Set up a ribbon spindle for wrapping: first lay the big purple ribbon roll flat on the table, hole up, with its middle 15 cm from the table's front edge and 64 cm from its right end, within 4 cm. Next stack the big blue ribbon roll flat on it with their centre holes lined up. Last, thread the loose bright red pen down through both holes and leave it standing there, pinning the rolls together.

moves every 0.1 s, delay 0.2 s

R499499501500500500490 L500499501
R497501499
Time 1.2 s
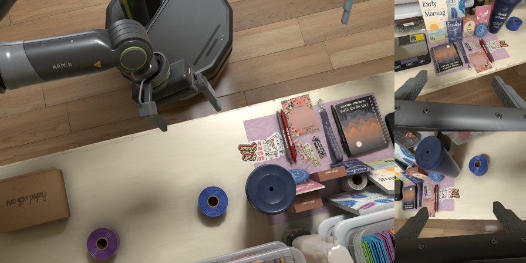C579 R496707295544582463411537474110e402646303 L593714346491566426401502514110e547707430

R494503495499501501500
R487508487498502502500 L499499502
R479515478497504504500
R473520471496505505500
R469523466496505506500
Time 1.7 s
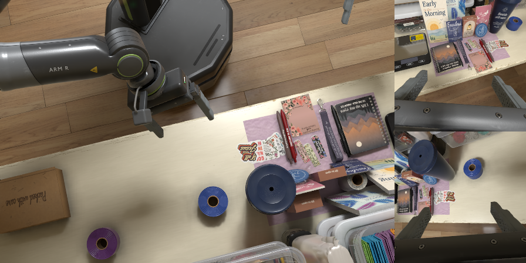C579 R492710290541582461409534475100e401642303 L593714346491566426401502514110e547707430

R468524465496506506500
R468524465495506506500
R468523465495506506500
R468523466496506506500
R468523466496506506500
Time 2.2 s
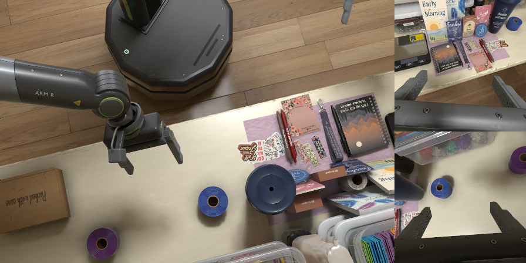C579 R475724271527583451404522483100e397643307 L593714346490566426401502514110e547707430

R468523465495506506500
R468523465495506506500
R468523466495505506500
R469522466495505506500
R470522466495506505500
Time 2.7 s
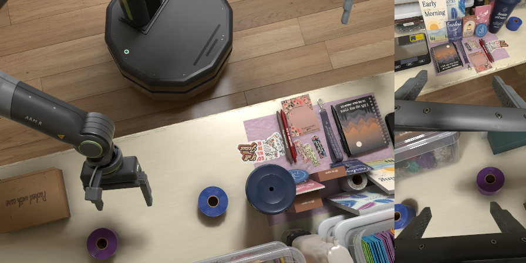C579 R457738251512581442401510493100e394657313 L593714346491566426401502514110e547707430

R474518472496505505500
R482512481497503504500
R489506488498502502500
R493504493499502501500
R496501497
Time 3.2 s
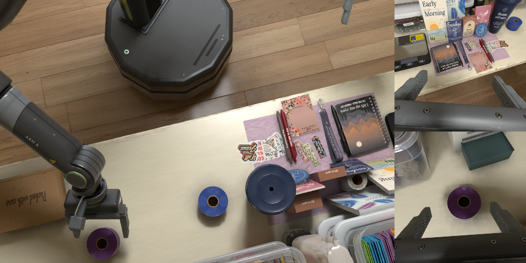C579 R444748235500577437400501500100e398670316 L593714346491566426401502514110e547707430

hold
hold
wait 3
R499498502
R499497502
hold
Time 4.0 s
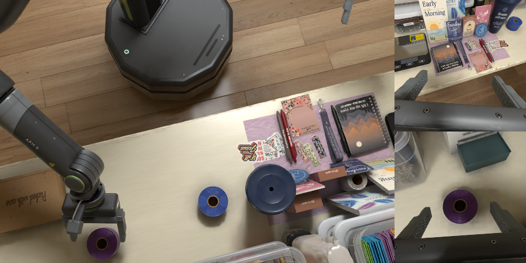C579 R442749234499577436400500502100e399672316 L593714346491566426401502514110e547707430

hold
R500500500
R500508494499500500500
R501516489
R501520489
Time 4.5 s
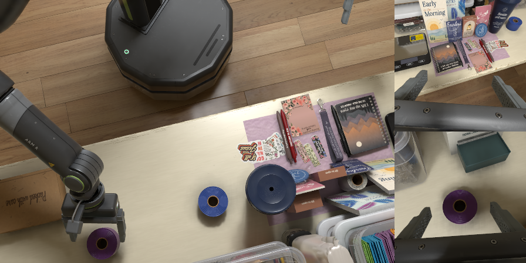C579 R442749233499577436400500501100e399672316 L593714346491566426401502514110e547707430

R500521491
R500520495
R500516499
R500508501
hold
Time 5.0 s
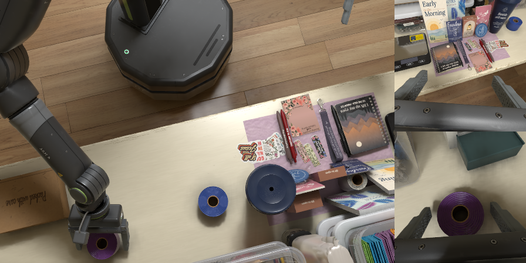C579 R443761228499577436400500502100e407683317 L593714346491566426401502514110e547707430

R499498501
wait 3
R499499501500500500460
R500499501500500500460
R500498501500500500460
hold
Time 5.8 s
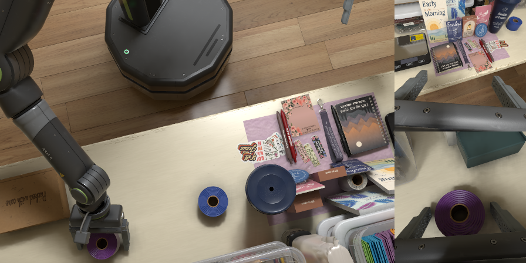C579 R443763228499577436400500501100e409685318 L593714346491566426401502514110e547707430

hold
R500499502
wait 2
R499499501500500500460
R500499501500500500460
R500499501500500500490
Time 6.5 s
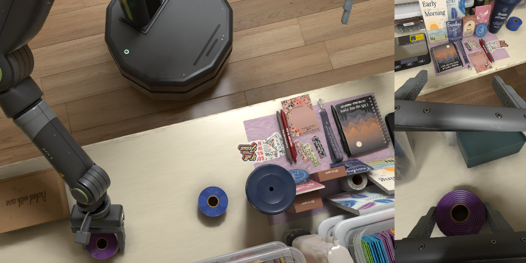C579 R443763228499577436400500501072e409685318 L593714346491566426401502514110e547707430

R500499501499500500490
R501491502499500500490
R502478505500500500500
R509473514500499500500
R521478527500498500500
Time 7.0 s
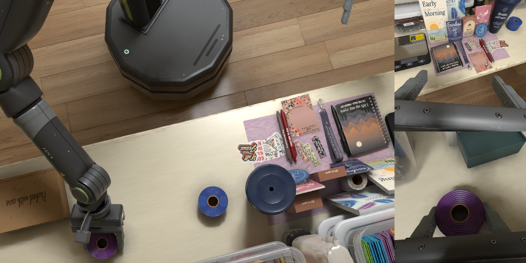C579 R443762228499576436400500502071e408684318 L593714346491566426401502514110e547707430

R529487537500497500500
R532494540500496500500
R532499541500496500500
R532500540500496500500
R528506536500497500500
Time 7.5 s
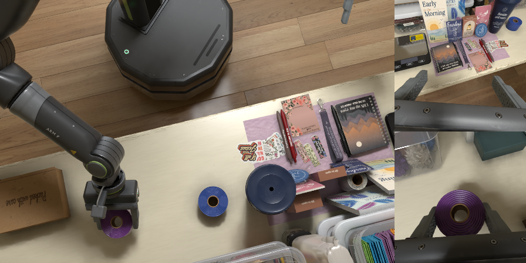C579 R455753243501577436400499497071e402681321 L593714347490566426401502514110e547707430

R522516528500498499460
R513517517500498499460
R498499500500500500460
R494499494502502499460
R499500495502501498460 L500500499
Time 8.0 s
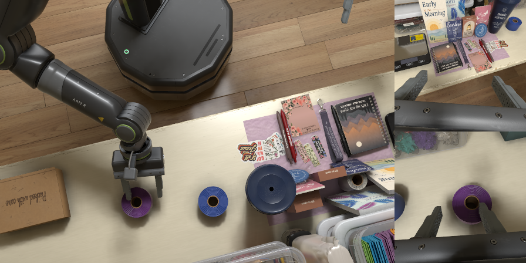C579 R468755258504575434400497491057e406694332 L593713347490566425401502514110e547707430

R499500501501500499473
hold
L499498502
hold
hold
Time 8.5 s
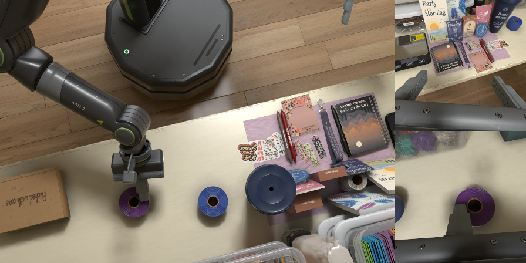C579 R467755257504576435400498492000e405692330 L593714346491566426401502514110e547707430

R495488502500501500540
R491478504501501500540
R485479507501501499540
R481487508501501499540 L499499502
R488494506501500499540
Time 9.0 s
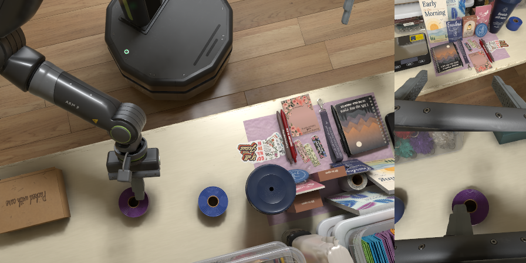C579 R465750257504576435400499493000e402687328 L593714346490566426401502514110e548707430

R496498503500500500540
R500499501500500500540
R500499501500500500540
R500498501500500500540
R499499501500500500532
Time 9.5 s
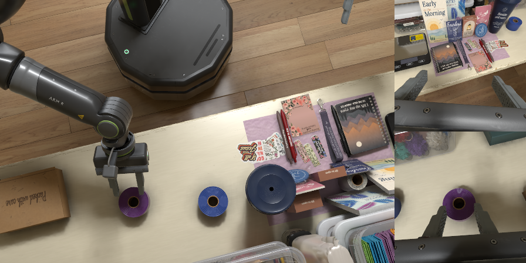C579 R460747260504577436400500494054e396680326 L593714346491566426401502514110e547707430

hold
hold
R501507495
R502517486
R502523484
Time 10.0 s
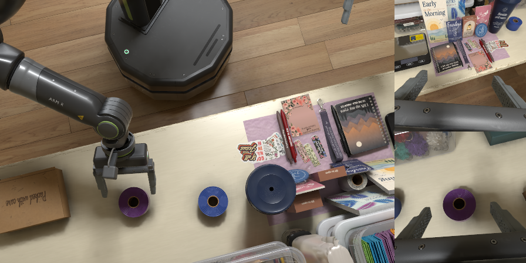C579 R460747259504577436400500494100e396680326 L593713346491566426401502514110e547707430

R501525488
R500524493
R500520497
R500511499
hold
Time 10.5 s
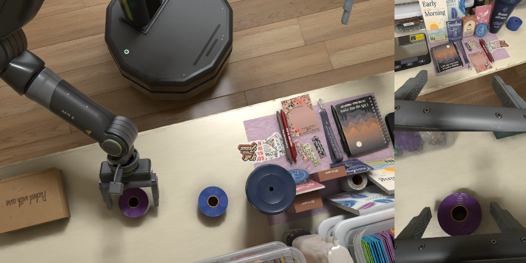C579 R460760252504577437400500494100e404690329 L593714346491566426401502514110e547707430

R500499501
hold
R500499501500500500460
R499499501500500500460
R499499502499500500460
hold
R500499501500500500460
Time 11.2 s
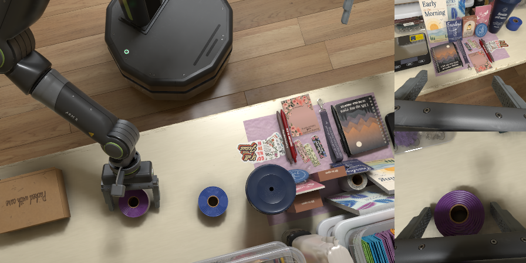C579 R461763252504577437400500494099e406692329 L593714346491566426401502514110e547707430

R500499501500500500490
R500498501500500500490
R502491503500500500490
R504483506
R513486514500499500500
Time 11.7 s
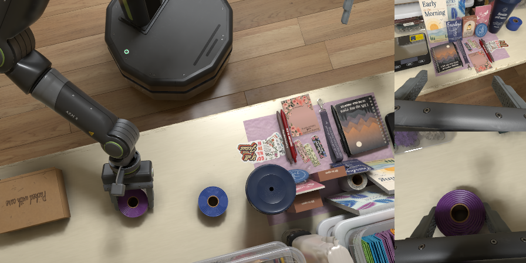C579 R461763252504577436400500494072e406693330 L593714346491566426401502514110e547707430

R521496521500498500500
R518506518
R509513509499499500529
R502511503
hold
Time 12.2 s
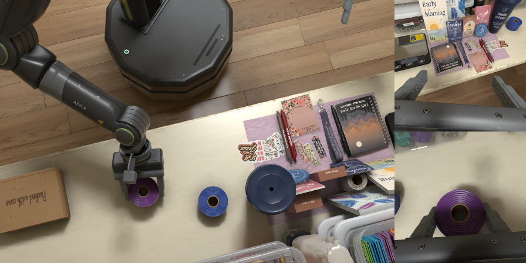C579 R468760259505577436400500492071e407696333 L593714346491566426401502514110e547707430

hold
R500499501
hold
hold
hold
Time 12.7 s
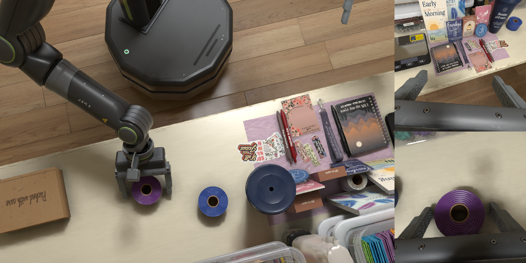C579 R468763259505577436400500491100e409698335 L593713346491566426401502514110e547707430

R500484501
R503469501
R517463501500496500500
R532466501501492500500
R546479501501490500500
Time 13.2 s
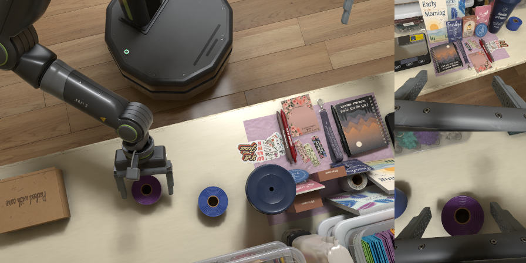C579 R470754259506577436400500491100e406695332 L593713346491566426401502514110e547707430

R553492501501488500500
R555497502501487501500
R552497502500488500500
R540498502500491500500
R525498502500494500500
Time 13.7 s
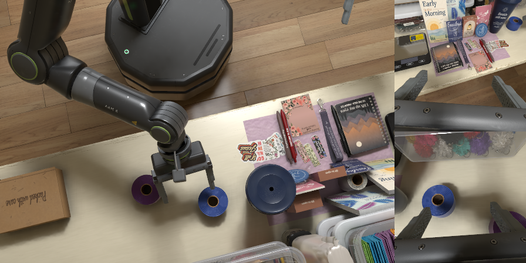C579 R497747259519578440405499469100e420700326 L594714346491566426401502514110e547707430

R511499502
R502499501
hold
hold
R502509494
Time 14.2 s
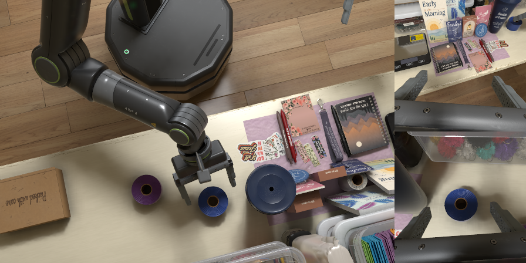C579 R507747259523578442407499462100e430705326 L593713346491566426401502514110e547707430

R505520487
R505525487
R504526490
R502523494
R501518497
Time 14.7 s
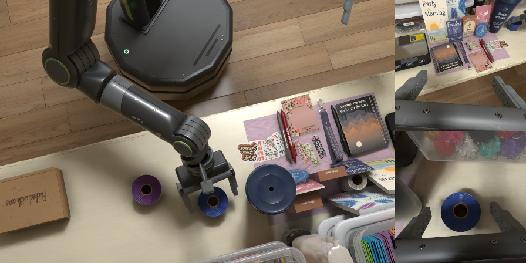C579 R509756254523578442407499463100e434707326 L593714346491566426401502514110e547707430

R500509500
R500502501
R499499501
hold
hold
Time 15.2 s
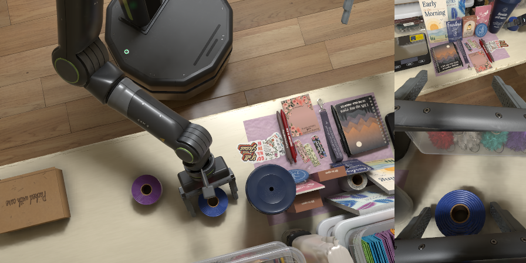C579 R509763252523578442407500463100e439709328 L593714346491566426401502514110e547707430

hold
R499499501500500500460
R499499501500500500460
R500499501500500500460
hold
R500498502500500500460
R499498502500500500460
R499499501500500500460
R500499501500500500490
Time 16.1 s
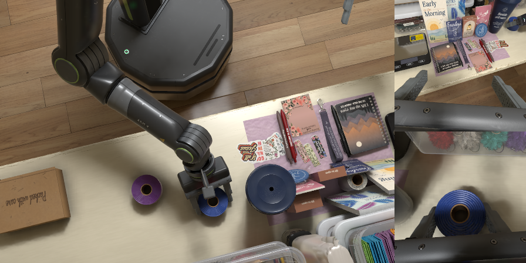C579 R509763252523578442407500463071e438709328 L593714346491566426401502514110e547707430

R500492501500500500490
R500481501500500500490
R494470502500501500500
R483464504500503500500
R470470506500506500500
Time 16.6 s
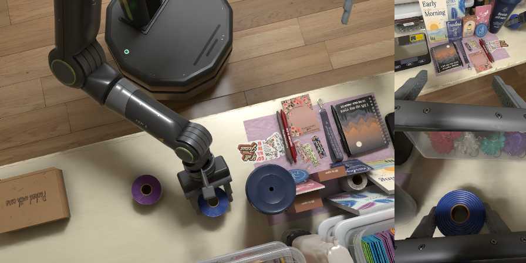C579 R509758252523579442407500463071e437708326 L593714346491566426401502514110e547707430

R459484508500509499500
R453493508499510499500
R451497508499510500500
R452498509500510501500
R452498509500510501500
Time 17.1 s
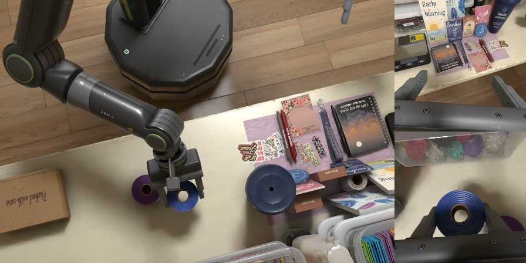C579 R489747256515578439403500477071e419698324 L593714346490566426401502514110e547707430

R460503508500509500500
R475512505500506500500
R489513503
R496507502
hold
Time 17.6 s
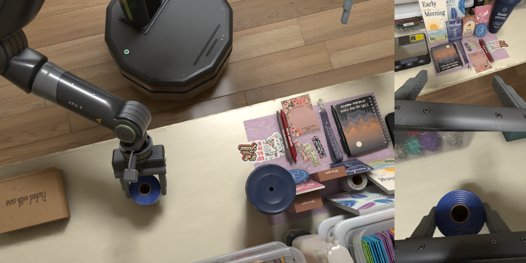C579 R469751259505578438400500491071e404689327 L593713346491566426401502514110e547707430

hold
hold
R500501501
R501504501500500500529
hold
hold
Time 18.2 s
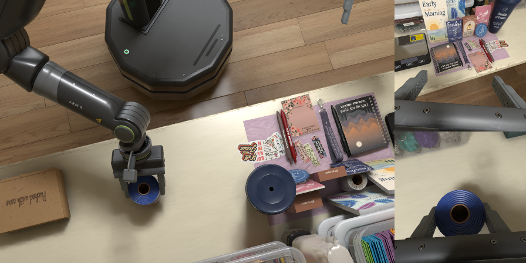C579 R468753259505578438400500491071e404690329 L593714346491566426401502514110e547707430

hold
hold
hold
hold
hold
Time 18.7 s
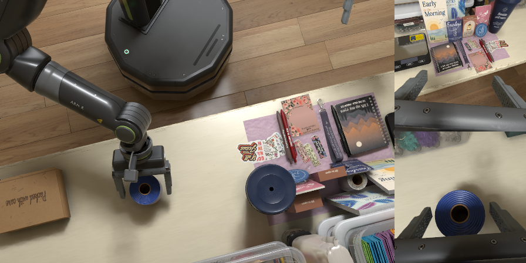C579 R469753259505578438400500491100e405691329 L593714346491566426401502514110e547707430

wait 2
R500485502
R503470503
R515466509501499500500
R529470516502499500500
R541484520503498500500
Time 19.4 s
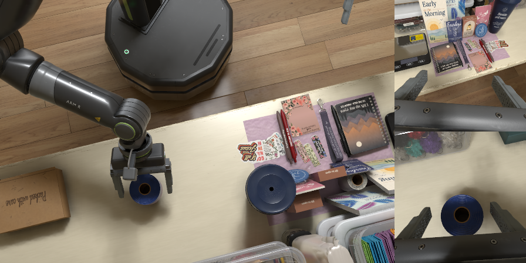C579 R470745260505578438400500491100e403687326 L593713346491566426401502514110e547707430

R547498523503498501460
R549504525503498501460
R549504525503498500460
R548505525504498500500
R548505525504497501460
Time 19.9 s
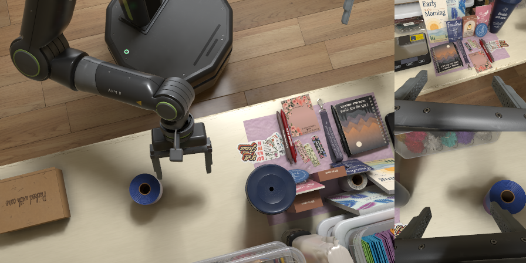C579 R494741272507582443401499487100e420702329 L594714346491566426401502514110e547707430

R548504525503497501460
R548504525503498500464
R548505525503498500500
R548505525503498500500
R548504525503497500500
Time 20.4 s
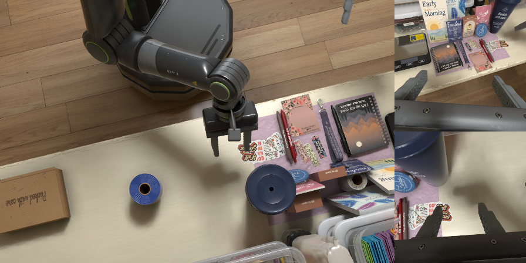C579 R522744285508586449401499483060e451717342 L593714346491566426401502514110e547707430

R548504524503497500500
R548505524504498500500
R545507524504498500500
R532513518
R517518510501499500500
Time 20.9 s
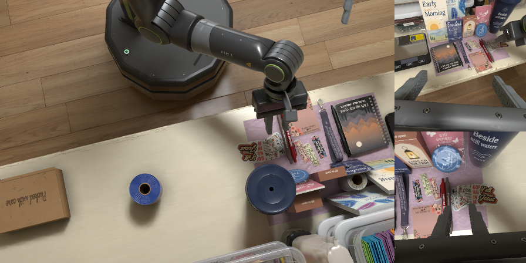C579 R549747298510589456402500478028e479718354 L593714346491566426401502514110e547707430

R506513504
R501504502
hold
hold
hold
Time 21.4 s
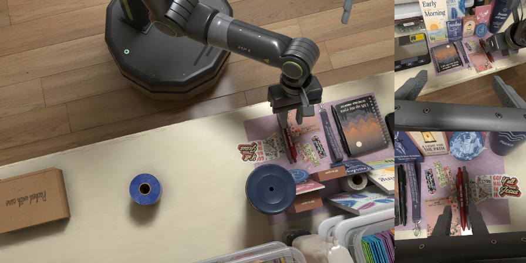C579 R556753302510590457403500477028e486716358 L593713346491566426401502514110e547707430

hold
R499499500
R499499499
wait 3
R505509505
R510518509500501500500
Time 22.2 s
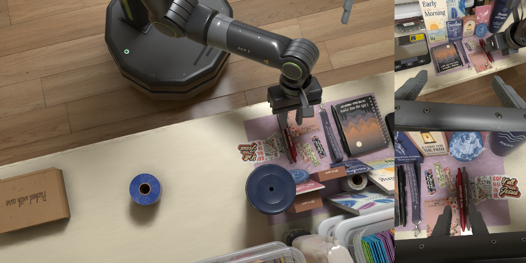C579 R556753301510590457403500477028e486716357 L593714346491566426401502514110e547707430

R508520507
R504517504
R500510506
R497502511
R495502516
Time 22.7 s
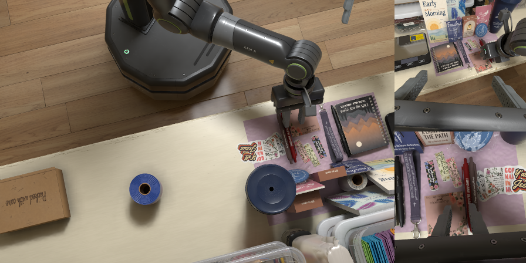C579 R560762303509590457402500478028e488716359 L594714347491566426401502514110e547707430

R495502520
R495502521
R495502517
R496502510
R497502505
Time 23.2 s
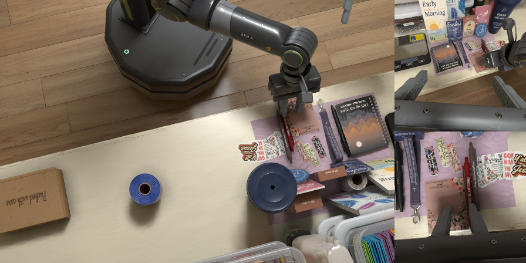C579 R558762311510590457402500478028e487717368 L593714347490566426401502514110e547707430

hold
hold
R495497501
R492494501
R490496499
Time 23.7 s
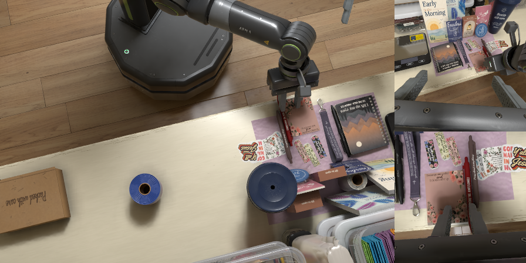C579 R558762314510590457402500478028e487717370 L593714347491566426401502514110e547707430

R488502499
R492506500
R497508500
hold
R500501501
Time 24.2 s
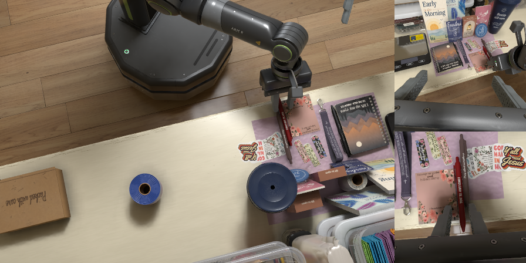C579 R553762314510590457402500478028e483718371 L593713347491566426401502514110e547707430

hold
R499499501500501500472
hold
hold
hold
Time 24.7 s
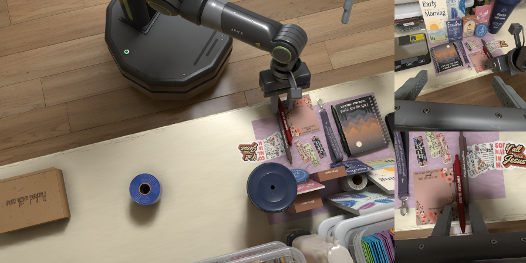C579 R553764314509590457402500478028e483718371 L593714347491566426401502514110e547707430

hold
hold
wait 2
R499484501
R497467500
R489454498
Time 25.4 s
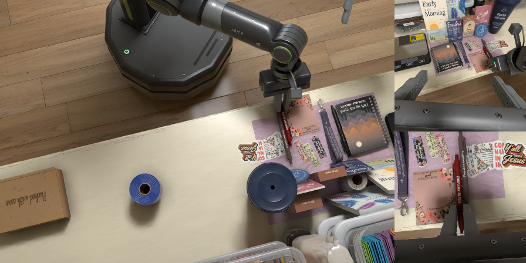C579 R553764314509590457402500479010e483718371 L593714347490566426401502514110e547707430

R479447495500501499500
R470448490499509494500
R464452484498518488500
R462462479498525484500
R463471477498530480500
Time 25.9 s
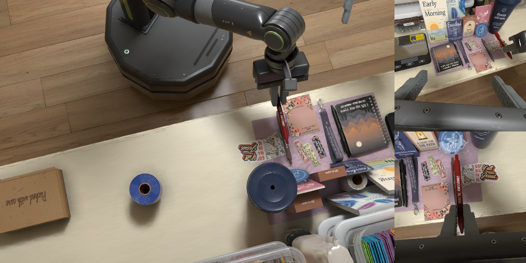C579 R545740311511589456401505484010e481719369 L593714347490566426401502514110e547707430

R464476477497533478500
R465480478497532478500
R466482478498531478500
R467483478498531477500
R468485479498531476500
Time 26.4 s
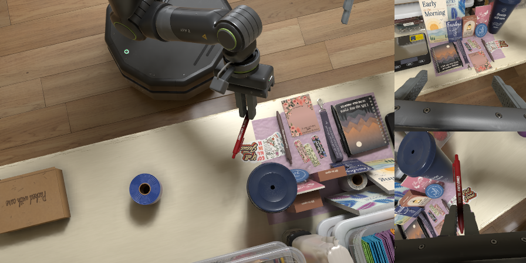C579 R525723299516582445416541536010e462721356 L593714346490566426401502514110e547707430

R468487480499530475500
R468489480499528473500
R469490480499527472500
R470491481499527472500
R471493482499526471500
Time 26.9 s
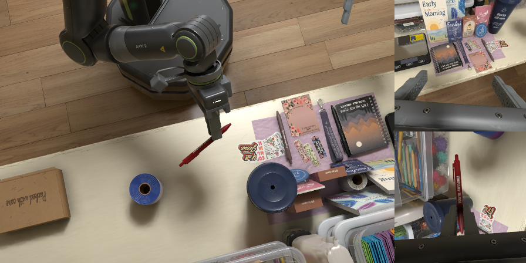C579 R507716287517572433475569568010e436713339 L593714346490566426401502514110e547707430

R472495483499525470500
R472496483499525470500
R471497482499525469500
R471497482498524469500
R472498483498523469500
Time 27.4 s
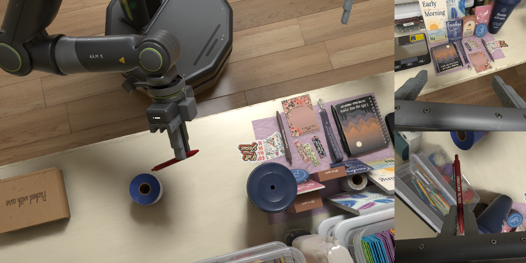C579 R490713276518560422547564561010e410696329 L593714346490566426401502514110e547707430

R472498484498524469500
R471499484498524469500
R472502484497522471500
R480511489498516479500
R489519495499509488500
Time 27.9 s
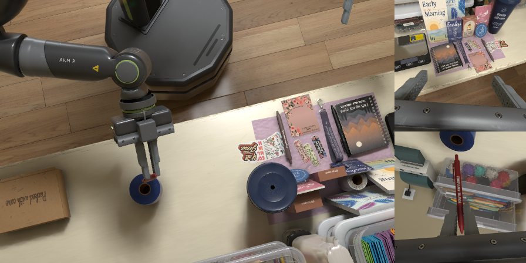C579 R475712266512548413594522525010e396680327 L593714346490566426401502514110e547707430

R496514499
R499504501500501498500
hold
hold
hold
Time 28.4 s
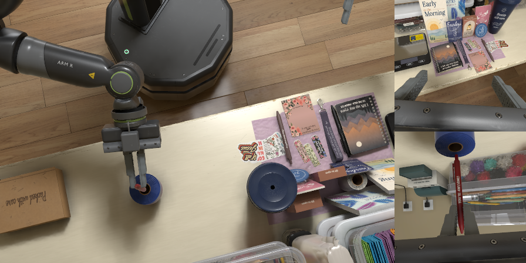C579 R469719262508543410600501509010e395683332 L593714346491566426401502514110e547707430

hold
R500498502
R500498503
hold
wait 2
R499506501
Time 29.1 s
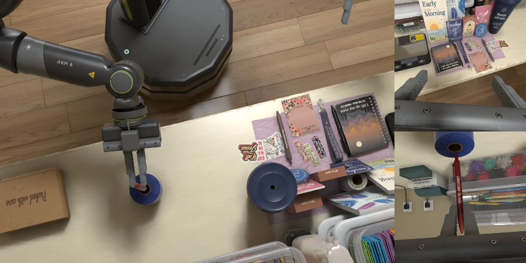C579 R469718262508544410600501509010e395683332 L593714346491566426401502514110e547707430

R499512501
R500514502
R500515502
R499519501
R500523501
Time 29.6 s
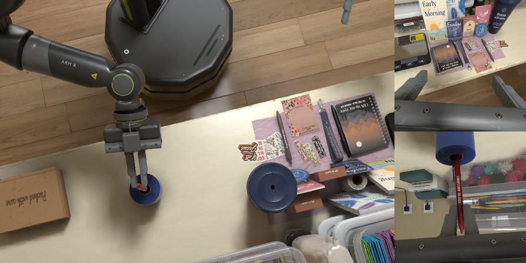C579 R469724262508544410600501509010e396687336 L593714346491566426401502514110e547707430

R500526502
R500527502
R499521502
R499514501
R500507501
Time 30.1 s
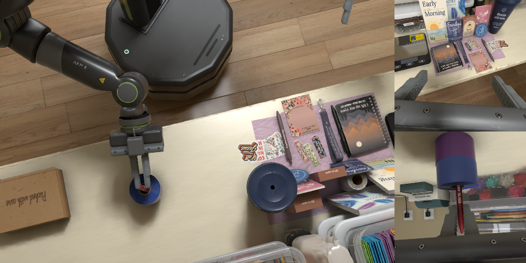C579 R469738262508543410600501509010e401697345 L593714346491566426401502514110e547707430

hold
hold
R499499502500500500535
hold
hold
R500499501
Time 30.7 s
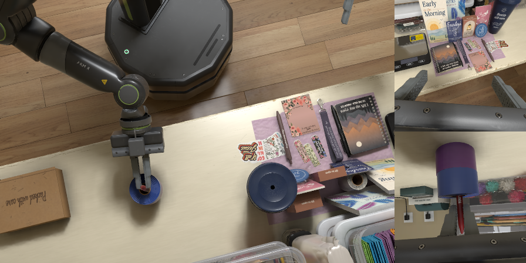C579 R469741262508544410600501509010e403699347 L593714346491566426401502514110e547707430

hold
hold
hold
hold
R499498503
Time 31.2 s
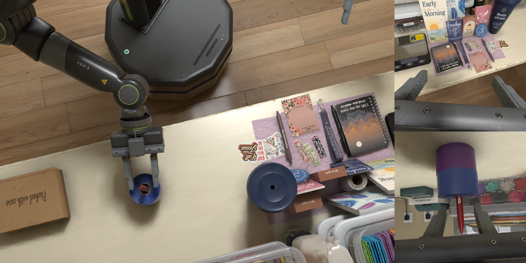C579 R469741262508544410600501509045e403699347 L593714346491566426401502514110e547707430

R499495511
R498492521
R497487531
R496482537
R496479538
R496479535
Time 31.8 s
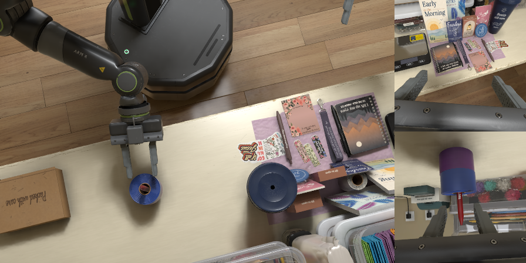C579 R468738271508544410600501509045e400699353 L593714346491566426401502514110e547707430

R497484526
R498490517
R499494508
R500498503
hold
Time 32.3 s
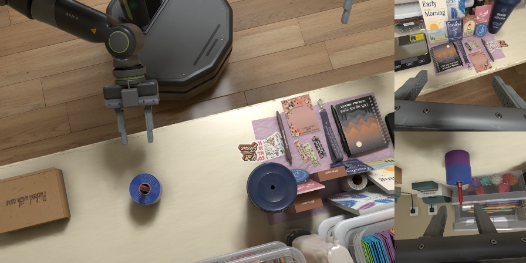C579 R467729287508544410600501509045e397698369 L593714347491566426401502514110e547707430

hold
hold
hold
hold
hold
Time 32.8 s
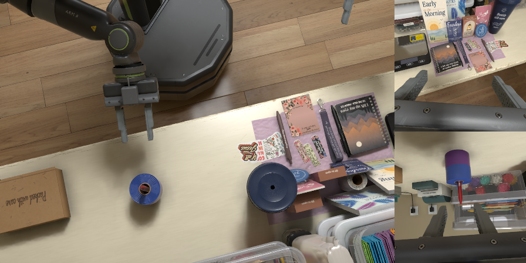C579 R467728287508544410600501509045e397699369 L593714346491566426401502514110e547707430

hold
hold
hold
hold
hold
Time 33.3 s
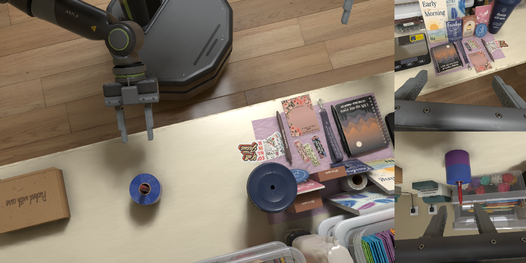C579 R467728287508544410600501509045e397699369 L593714346491566426401502514110e547707430

done
